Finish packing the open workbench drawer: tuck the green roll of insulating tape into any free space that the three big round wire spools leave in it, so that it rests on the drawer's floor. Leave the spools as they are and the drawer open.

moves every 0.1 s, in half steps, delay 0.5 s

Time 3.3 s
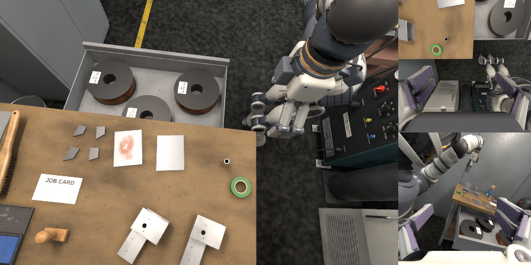C569 R565603432486507401408462510120e624626523 L549593302500600500508500600120e578569353

hold
L499506490500498503500
L499516474500496506494
L499534450499494511500
L499552429499492517492e491502478
L498568416499490520500e473514473
L497578412499488523490e462522469
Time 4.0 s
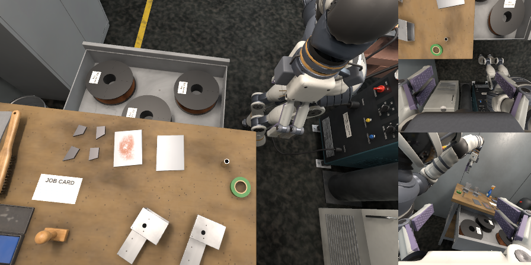C569 R565603432486507401408462510120e624626523 L549593302500600500508500600120e578569353

L498584416499486523500e461524468
L499588423497486521492e458528468
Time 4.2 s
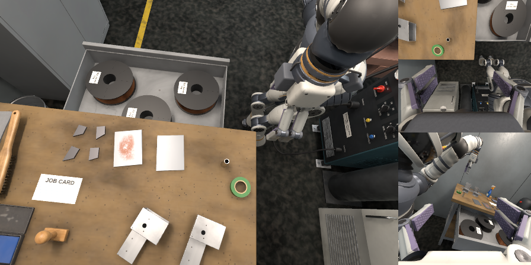C569 R565603432486507401408462510120e624626523 L549595299497600500507500600114e578569352

L499596429496486522500e452538467
L498602438496488522500e457538469
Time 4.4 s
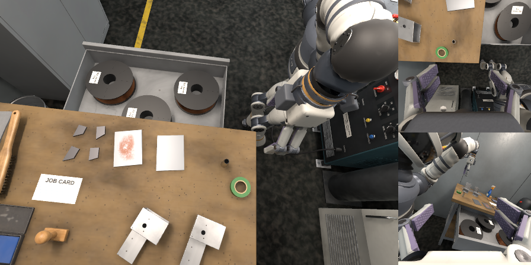C569 R565603432486507401408462510120e624626523 L548601291491600500504500600106e578569350

L498606449496488522500e466532471
L500604460497488521500e479522473
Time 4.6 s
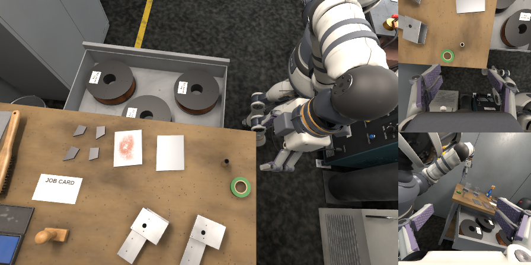C569 R565603432486507401408462510120e624626523 L548607285486599500501500600096e574571346

L500588473498490515500e486516478
L501564486498494507500e490514485
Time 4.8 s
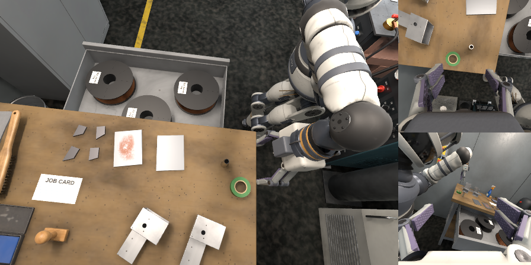C569 R565603432486507401408462510120e624626523 L548618275476597499495500600089e570573343

L500536494e492508494
L502518499498498501500e494506500
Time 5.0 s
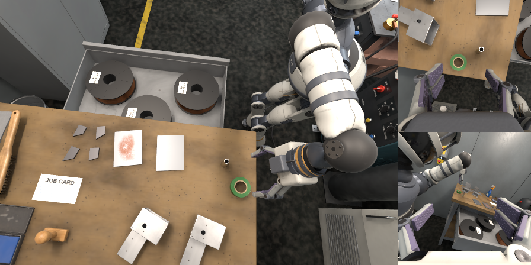C569 R565603432486507401408462510120e624626523 L548628269469595497491500600089e566577339

hold
hold
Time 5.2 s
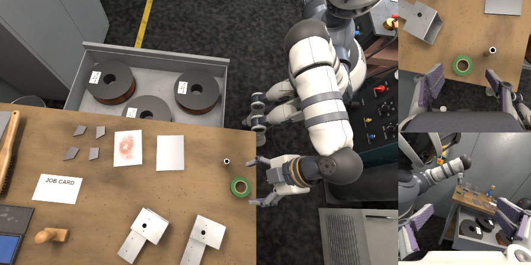C569 R565603432486507401408462510120e624626523 L547639266462593496487499599089e564580336

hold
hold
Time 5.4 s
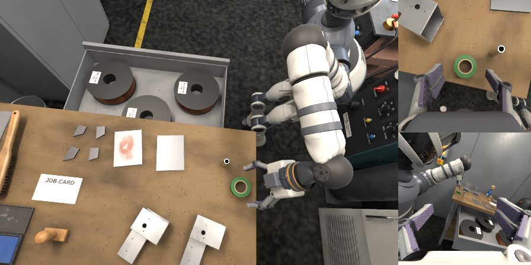C569 R565603432486507401408462510120e624626523 L547644264461592495486500599089e563581334

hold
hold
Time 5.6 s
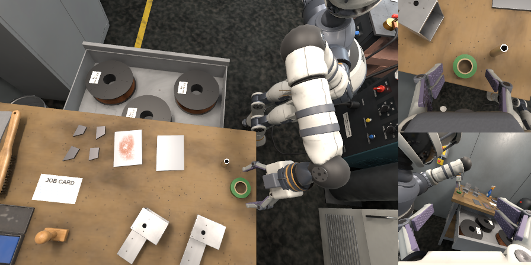C569 R565603432486507401408462510120e624626523 L548645264460591494485500599089e562581334

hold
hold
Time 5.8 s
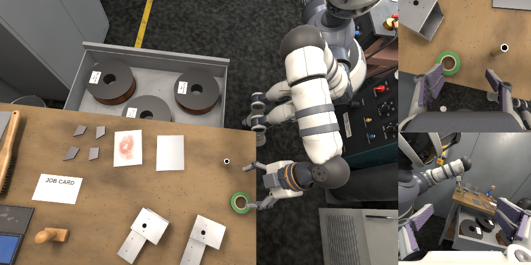C569 R565603432486507401408462510120e624626523 L548645264460591494485500599089e562582334

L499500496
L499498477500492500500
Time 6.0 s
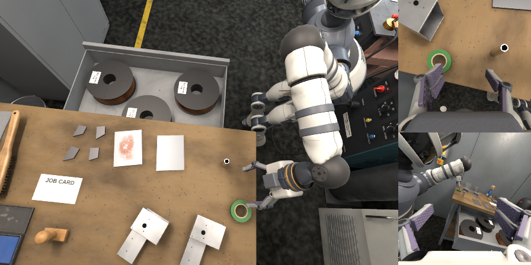C569 R565603432486507401408462510120e624626523 L548645264460591494485500599089e562582334

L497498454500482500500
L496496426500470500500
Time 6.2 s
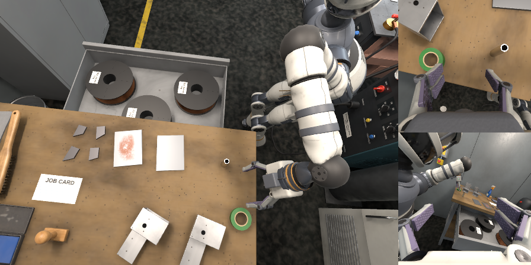C569 R565603432486507401408462510120e624626523 L548645264460591494485500599089e562582334

L494496412498464501500e494522444
L497498418497466503500e493524450
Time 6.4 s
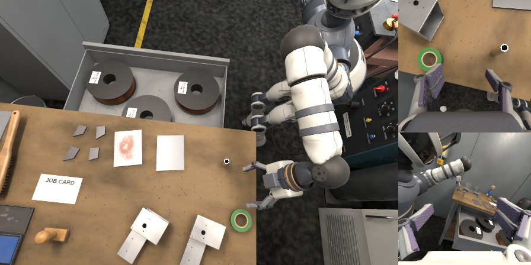C569 R565603432486507401408462510120e624626523 L548645264460591494485500599089e562582334

L497500439497474503500e497518463
L499500466e498510480
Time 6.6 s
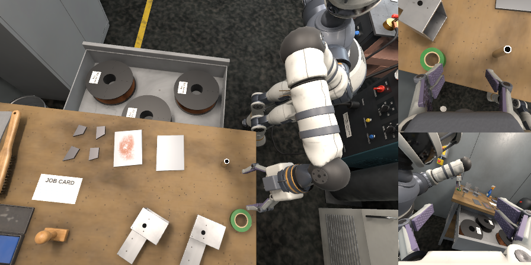C569 R565603432486507401408462510120e624626523 L547645262460592493482500598089e562582333

hold
hold
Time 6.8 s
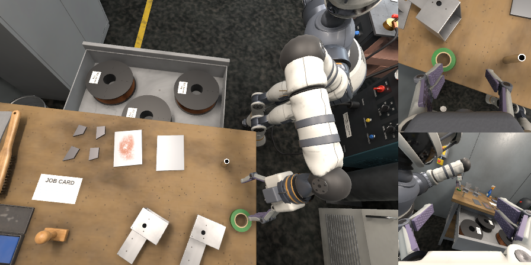C569 R565603432486507401408462510120e624626523 L547645254462592489471500596089e562583328

hold
hold
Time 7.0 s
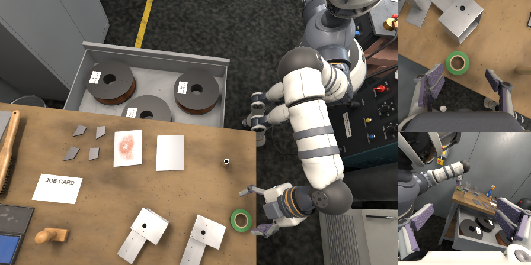C569 R565603432486507401408462510120e624626523 L547645246463592484461500592089e561585323

L495510497
L488520495
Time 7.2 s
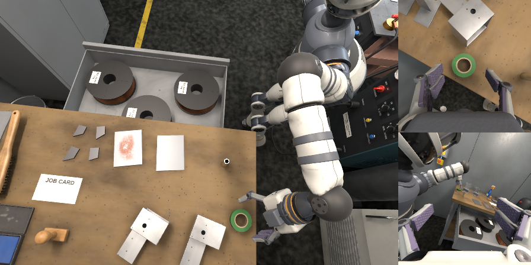C569 R565603432486507401408462510120e624626523 L547645243463591483458500591089e561587320

L485530492
L485532492
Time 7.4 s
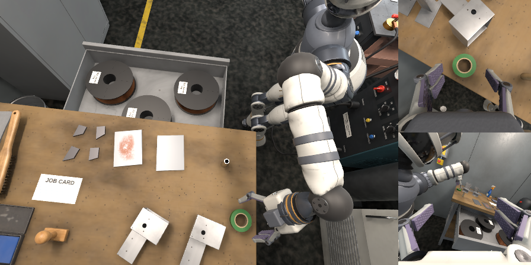C569 R565603432486507401408462510120e624626523 L547645243463591482458500591089e561587320

L486530493
L490524495
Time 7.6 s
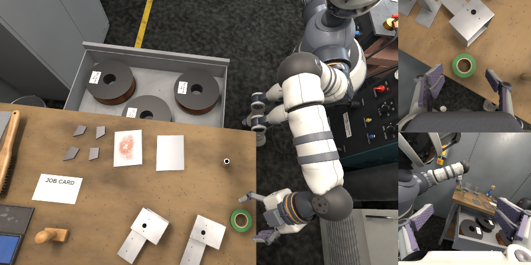C569 R565603432486507401408462510120e624626523 L546645243463591482458500591089e561587320

hold
L499504498
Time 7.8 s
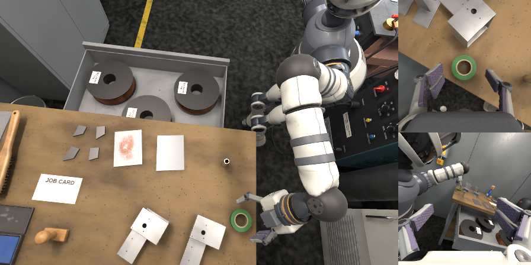C569 R565603432486507401408462510120e624626523 L545647243463591482458500591089e560588320

hold
L500500500501500502460
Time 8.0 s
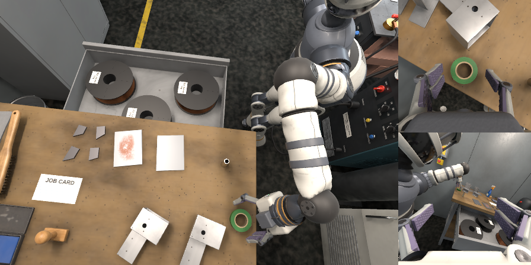C569 R565603432486507401408462510120e624626523 L543650242463591482458500591089e560589319

L500500500501500502460
L500500500500500500460
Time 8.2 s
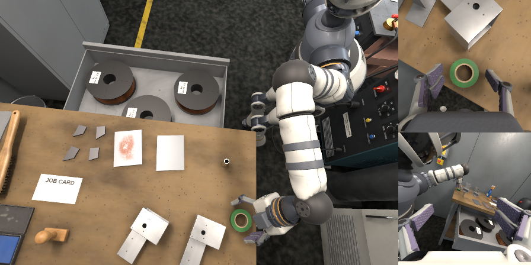C569 R565603432486507401408462510120e624626523 L543653241463591482458500591089e559590318

hold
L498500501500500500460
L500500500500500500490
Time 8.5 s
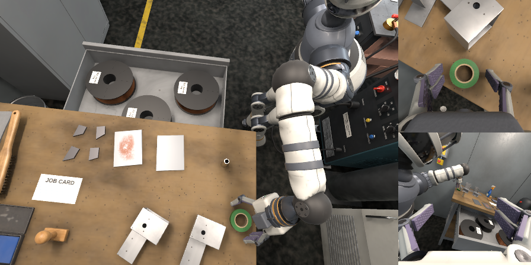C569 R565603432486507401408462510120e624626523 L542653241463591482458500591089e559590318

L500488500500500500490
L500468500500500500490e502494506
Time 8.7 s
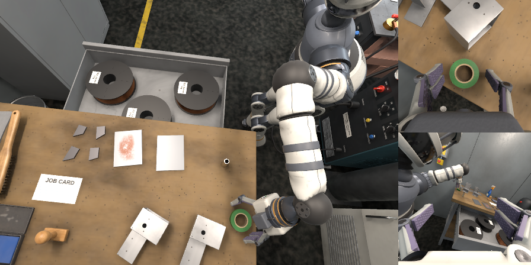C569 R565603432486507401408462510120e624626523 L543653241462591483458500591089e559590318

L498438504e506486510
L494414511e513476518
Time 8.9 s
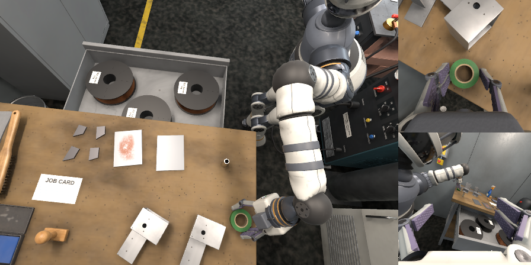C569 R565603432486507401408462510120e624626523 L542653241463591483458500591059e559590318

L487414519e514474522
L484436525500500500500e508480527
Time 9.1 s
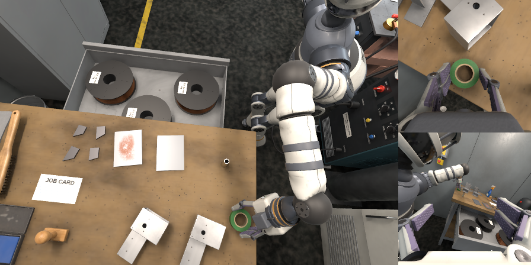C569 R565603432486507401408462510120e624626523 L542653241462591483458500591059e559590318

L487464522e502490520
L492484512
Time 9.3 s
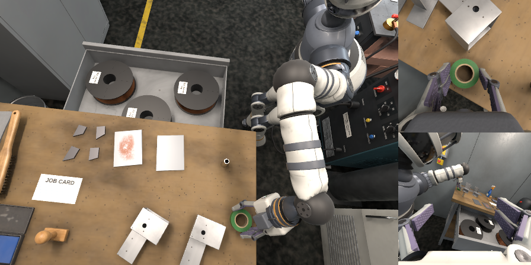C569 R565603432486507401408462510120e624626523 L542650241463591483457500591059e560589318

hold
hold
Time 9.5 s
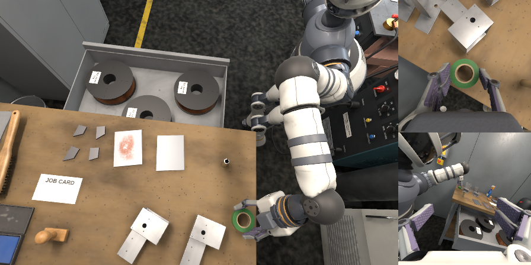C569 R565603432486507401408462510120e624626523 L542642242463591482457500590059e561587320

hold
L486500512500504500500
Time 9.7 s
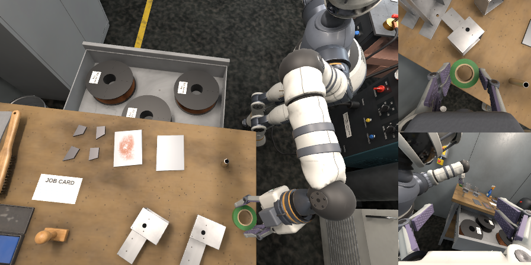C569 R565603432486507401408462510120e624626523 L541635245463591482457500590059e562585322

L470500529500508500500
L447500552500514500500
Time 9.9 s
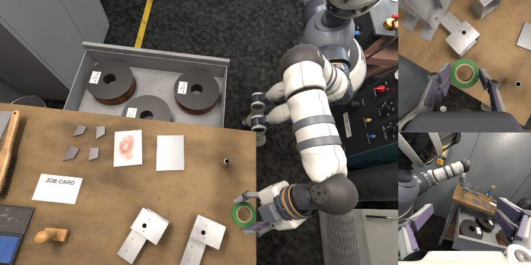C569 R565603432486507401408462510120e624626523 L540633246463591482457500590059e561585324

L432498571500518500500
L423498581501522502500e483510560
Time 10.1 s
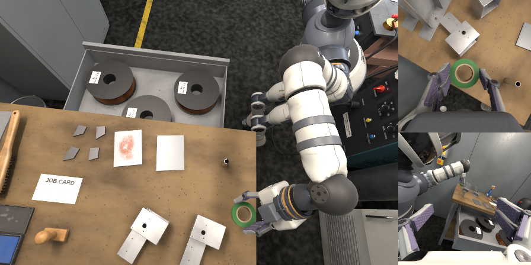C569 R565603432486507401408462510120e624626523 L540633246463591482457500591059e562585324

L421498588501524502500
L422500590501524502500
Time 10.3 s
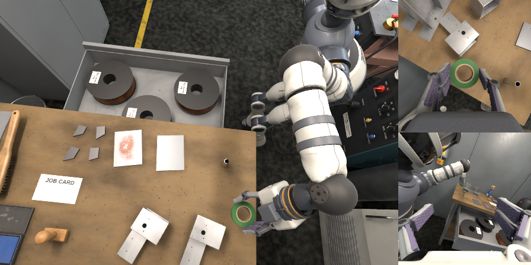C569 R565603432486507401408462510120e624626523 L539633246462591483458500591059e561585324

L423498591501524502500
L426498594501524502500e492512552
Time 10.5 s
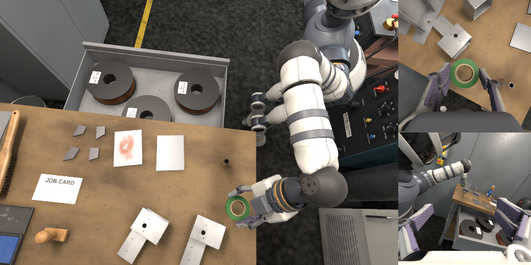C569 R565603432486507401408462510120e624626523 L534633251462591484462500593059e560585328

L429498595501524502500e494514551
L430500596501524502500e496514546
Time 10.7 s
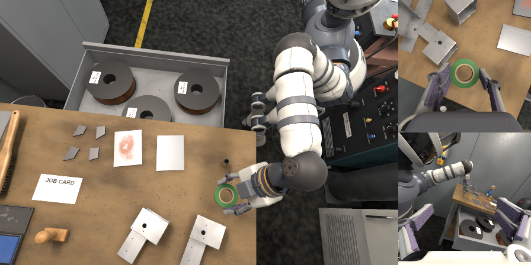C569 R565603432486507401408462510120e624626523 L526633259461591487469500595059e559586334

L431500598501524502500e499512544
L433500599501524502500e499514541
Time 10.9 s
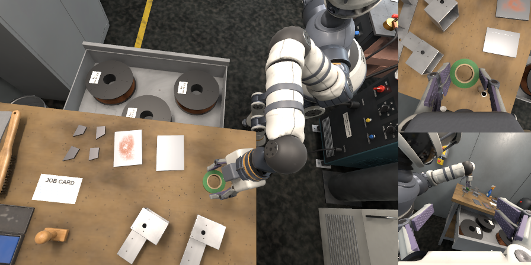C569 R565603432486507401408462510120e624626523 L519633268460591490477500597059e558587340

L436502599501524502500e502512538
L438504602500524503500e500514537
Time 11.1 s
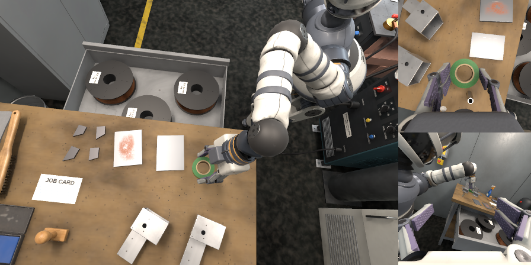C569 R565603432486507401408462510120e624626523 L511632278459591493485500599059e557588345

L441506603501524504500e501514534
L444510606501524502500e499518533
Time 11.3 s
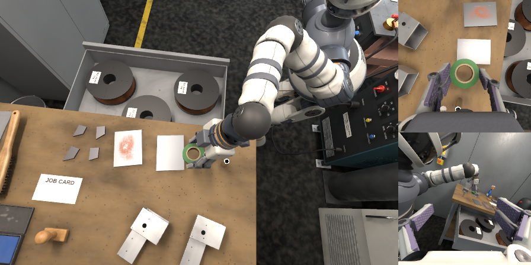C569 R565603432486507401408462510120e624626523 L504633287458591497493500600059e556589350

L445512604501524502500e500520530
L446516606501524502500
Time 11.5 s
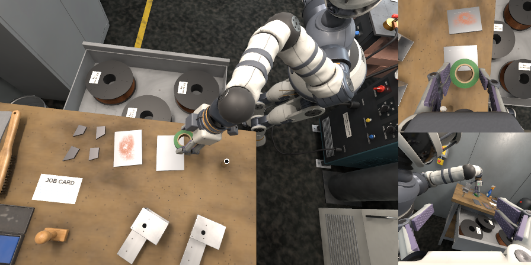C569 R565603432486507401408462510120e624626523 L497633297458591500501500600059e556590354

L451522605501522502500e503508519
L454526605501522502500e509498513
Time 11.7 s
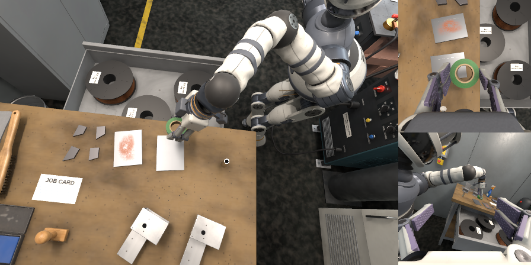C569 R565603432486507401408462510120e624626523 L491633307458591504509500600059e556592358

L456528605501524504500e505490503
L459534602501522504500e500496500
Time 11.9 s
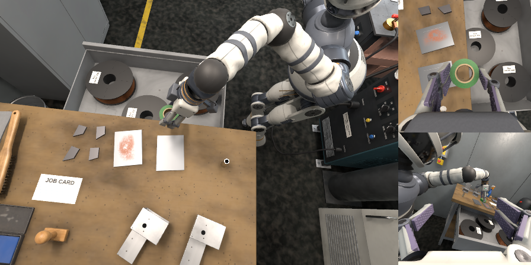C569 R565603432486507401408462510120e624626523 L485634318458590507517500599059e556594361

L462540602501520502500e500506500
L465550600501512502500e490514501
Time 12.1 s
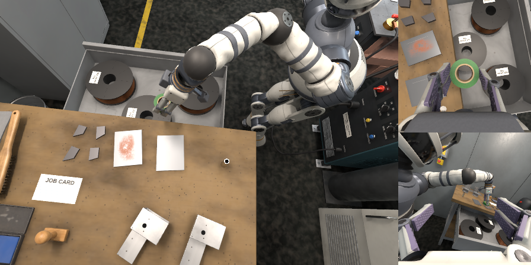C569 R565603432486507401408462510120e624626523 L480636329459590511525500597059e556596364

L468560594e490522506
L472570586e490526506
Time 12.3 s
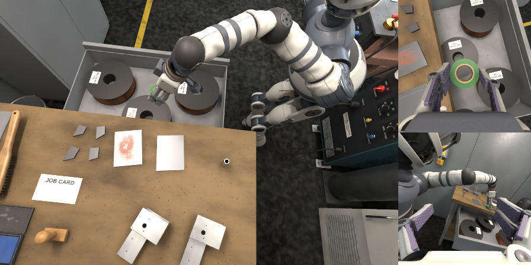C569 R565603432486507401408462510120e624626523 L475638339460590514532500595059e556596365

L475582578e484534503
L479592564e483540502
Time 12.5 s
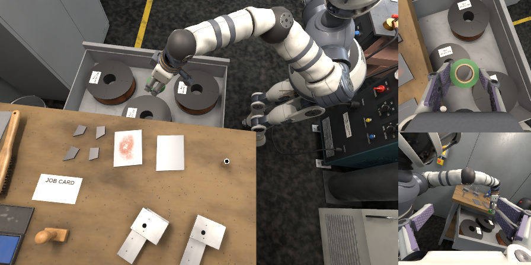C569 R565603432486507401408462510120e624626523 L471642350460590517540500592059e557596365

L484600551e483540496
L489608533e482542492
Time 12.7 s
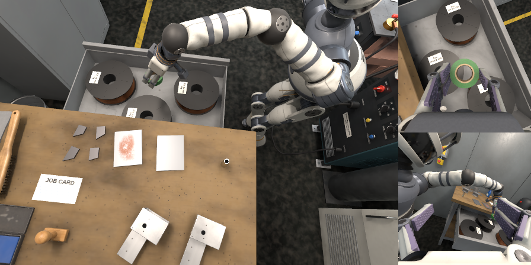C569 R565603432486507401408462510120e624626523 L469646358461590519544500590059e556597365

L493606519e478544487
L495594507
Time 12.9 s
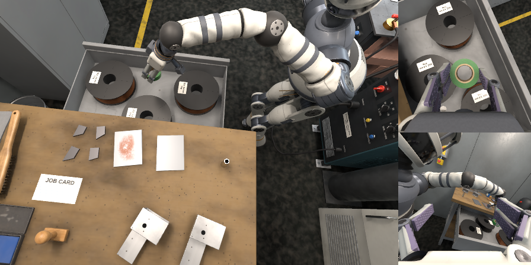C569 R565603432486507401408462510120e624626523 L465654369461590519545500589059e554600366

L497570500
L499550496
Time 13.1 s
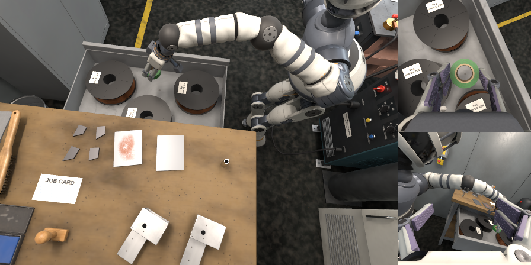C569 R565603432486507401408462510120e624626523 L463663376461590520545500589059e553604366

L499534496
L500516497
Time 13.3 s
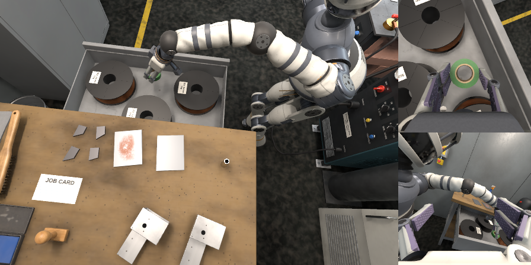C569 R565603432486507401408462510120e624626523 L462671380461590520545500589059e551609366

hold
hold
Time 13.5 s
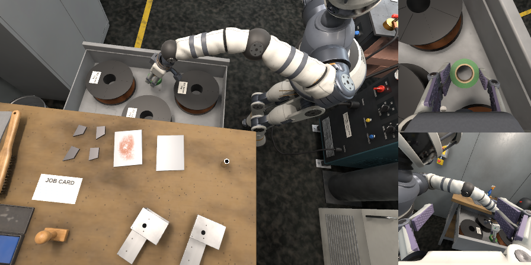C569 R565603432486507401408462510120e624626523 L462683382461590520545500589059e549614365

L500500500
hold
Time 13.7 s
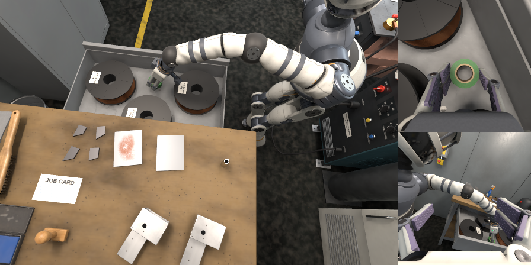C569 R565603432486507401408462510120e624626523 L461689381461590520545500589059e548616364

L500500500500502500523
hold
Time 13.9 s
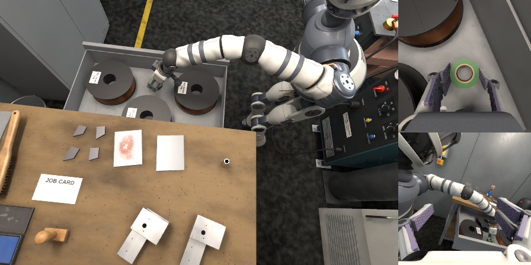C569 R565603432486507401408462510120e624626523 L461691381461590520545500589059e548618364

hold
hold
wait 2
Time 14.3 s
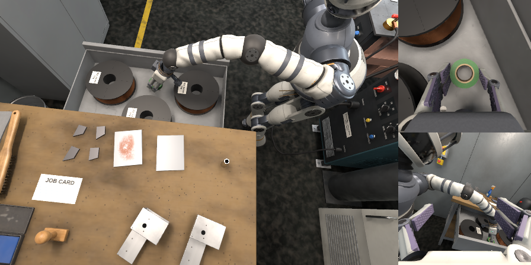C569 R565603432486507401408462510120e624626523 L461691381461590520545500589059e548617364

L502492499
L503476497
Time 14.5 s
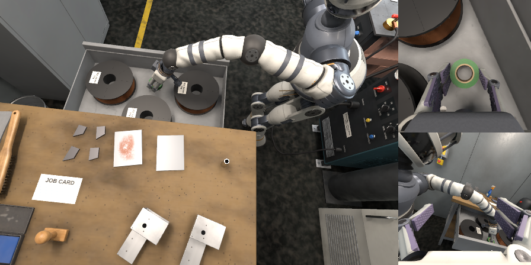C569 R565603432486507401408462510120e624626523 L461691381461590520545500589059e548617364

L507450496
L513426494
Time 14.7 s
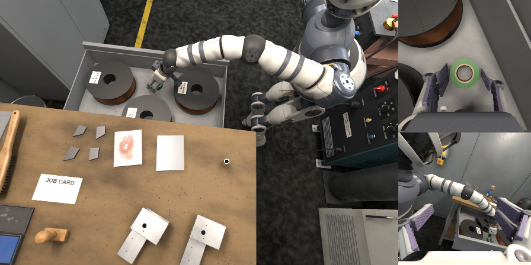C569 R565603432486507401408462510120e624626523 L461691381461590520546500589081e548617364

Re500500500 L520406490e526420496
L528400486e531414486
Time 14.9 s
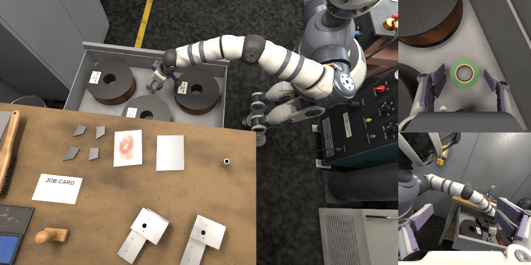C569 R565603432486507401408462510120e624626523 L461691381461590520546500589082e548617364

L534398484500500500516e538412485
L538398483
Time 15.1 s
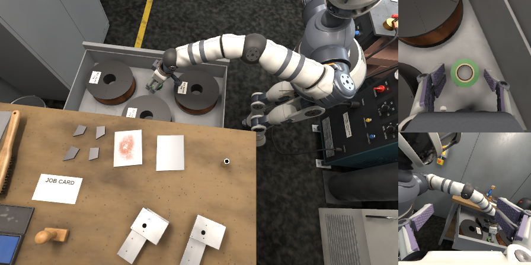C569 R565603432486507401408462510120e624626523 L462689381461590520545500589082e548616364

L539402481499500498531
L538408480
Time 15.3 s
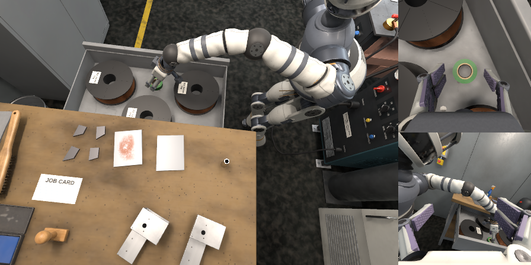C569 R565603432486507401408462510120e624626523 L463682380460590520545500589082e550610365

L532424482500500497521
L523446487
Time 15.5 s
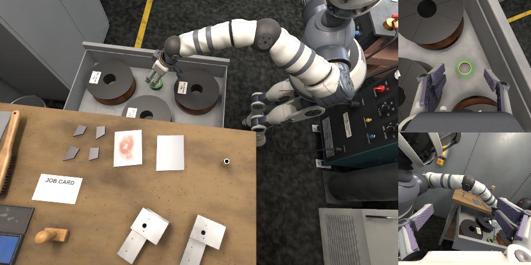C569 R565603432486507401408462510120e624626523 L465672379460589520545500589082e553601363

L515468492
L507486496
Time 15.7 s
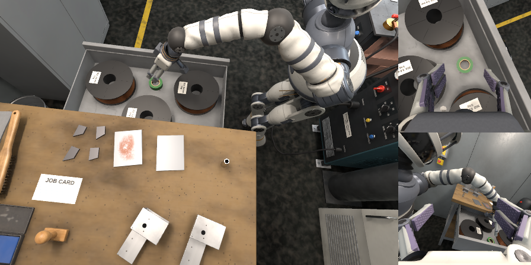C569 R565603432486507401408462510120e624626523 L469662377459589520545500589084e557593363

hold
hold
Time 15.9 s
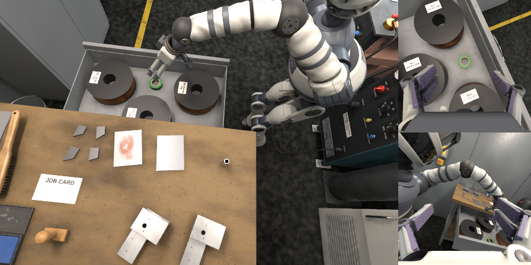C569 R565603432486507401408462510120e624626523 L473653376459589520545501589114e562586362

hold
hold
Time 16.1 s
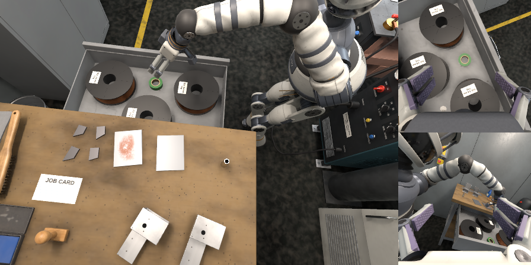C569 R565603432486507401408462510120e624626523 L475648374459589520545500589120e565582361

hold
hold
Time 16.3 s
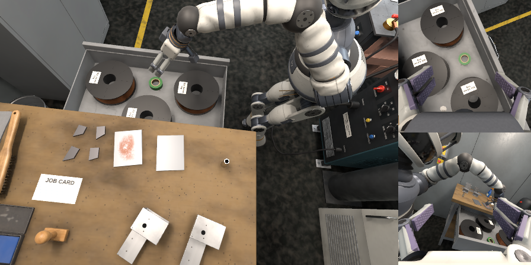C569 R565603432486507401408462510120e624626523 L476645374460589520545500589120e566581361

hold
hold
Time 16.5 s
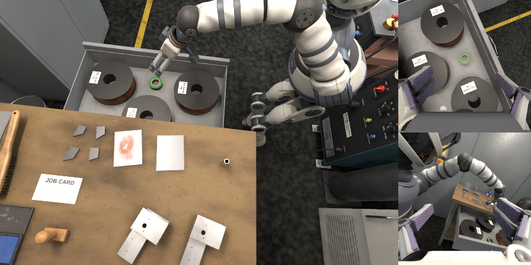C569 R565603432486507401408462510120e624626523 L476645374460589520545500589120e566581361

hold
hold
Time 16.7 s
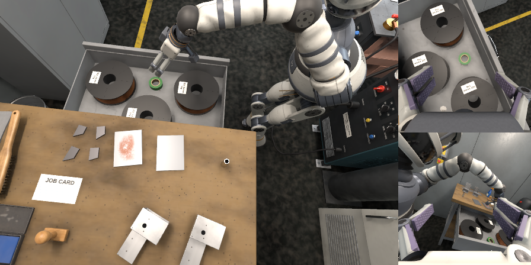C569 R565603432486507401408462510120e624626523 L476645374460590520545500589120e566581361

hold
hold
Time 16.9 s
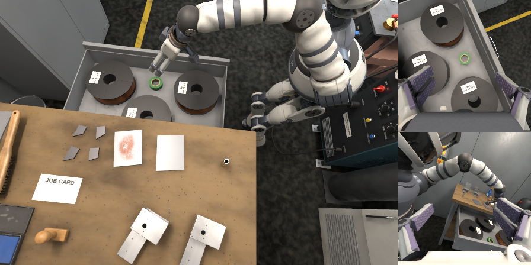C569 R565603432486507401408462510120e624626523 L476645374460590520545500589120e566581361

hold
hold
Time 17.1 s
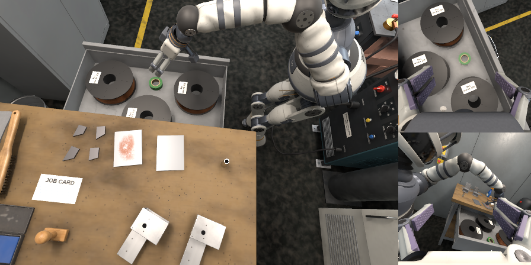C569 R565603432486507401408462510120e624626523 L476645374460590520545500589120e566581361

done
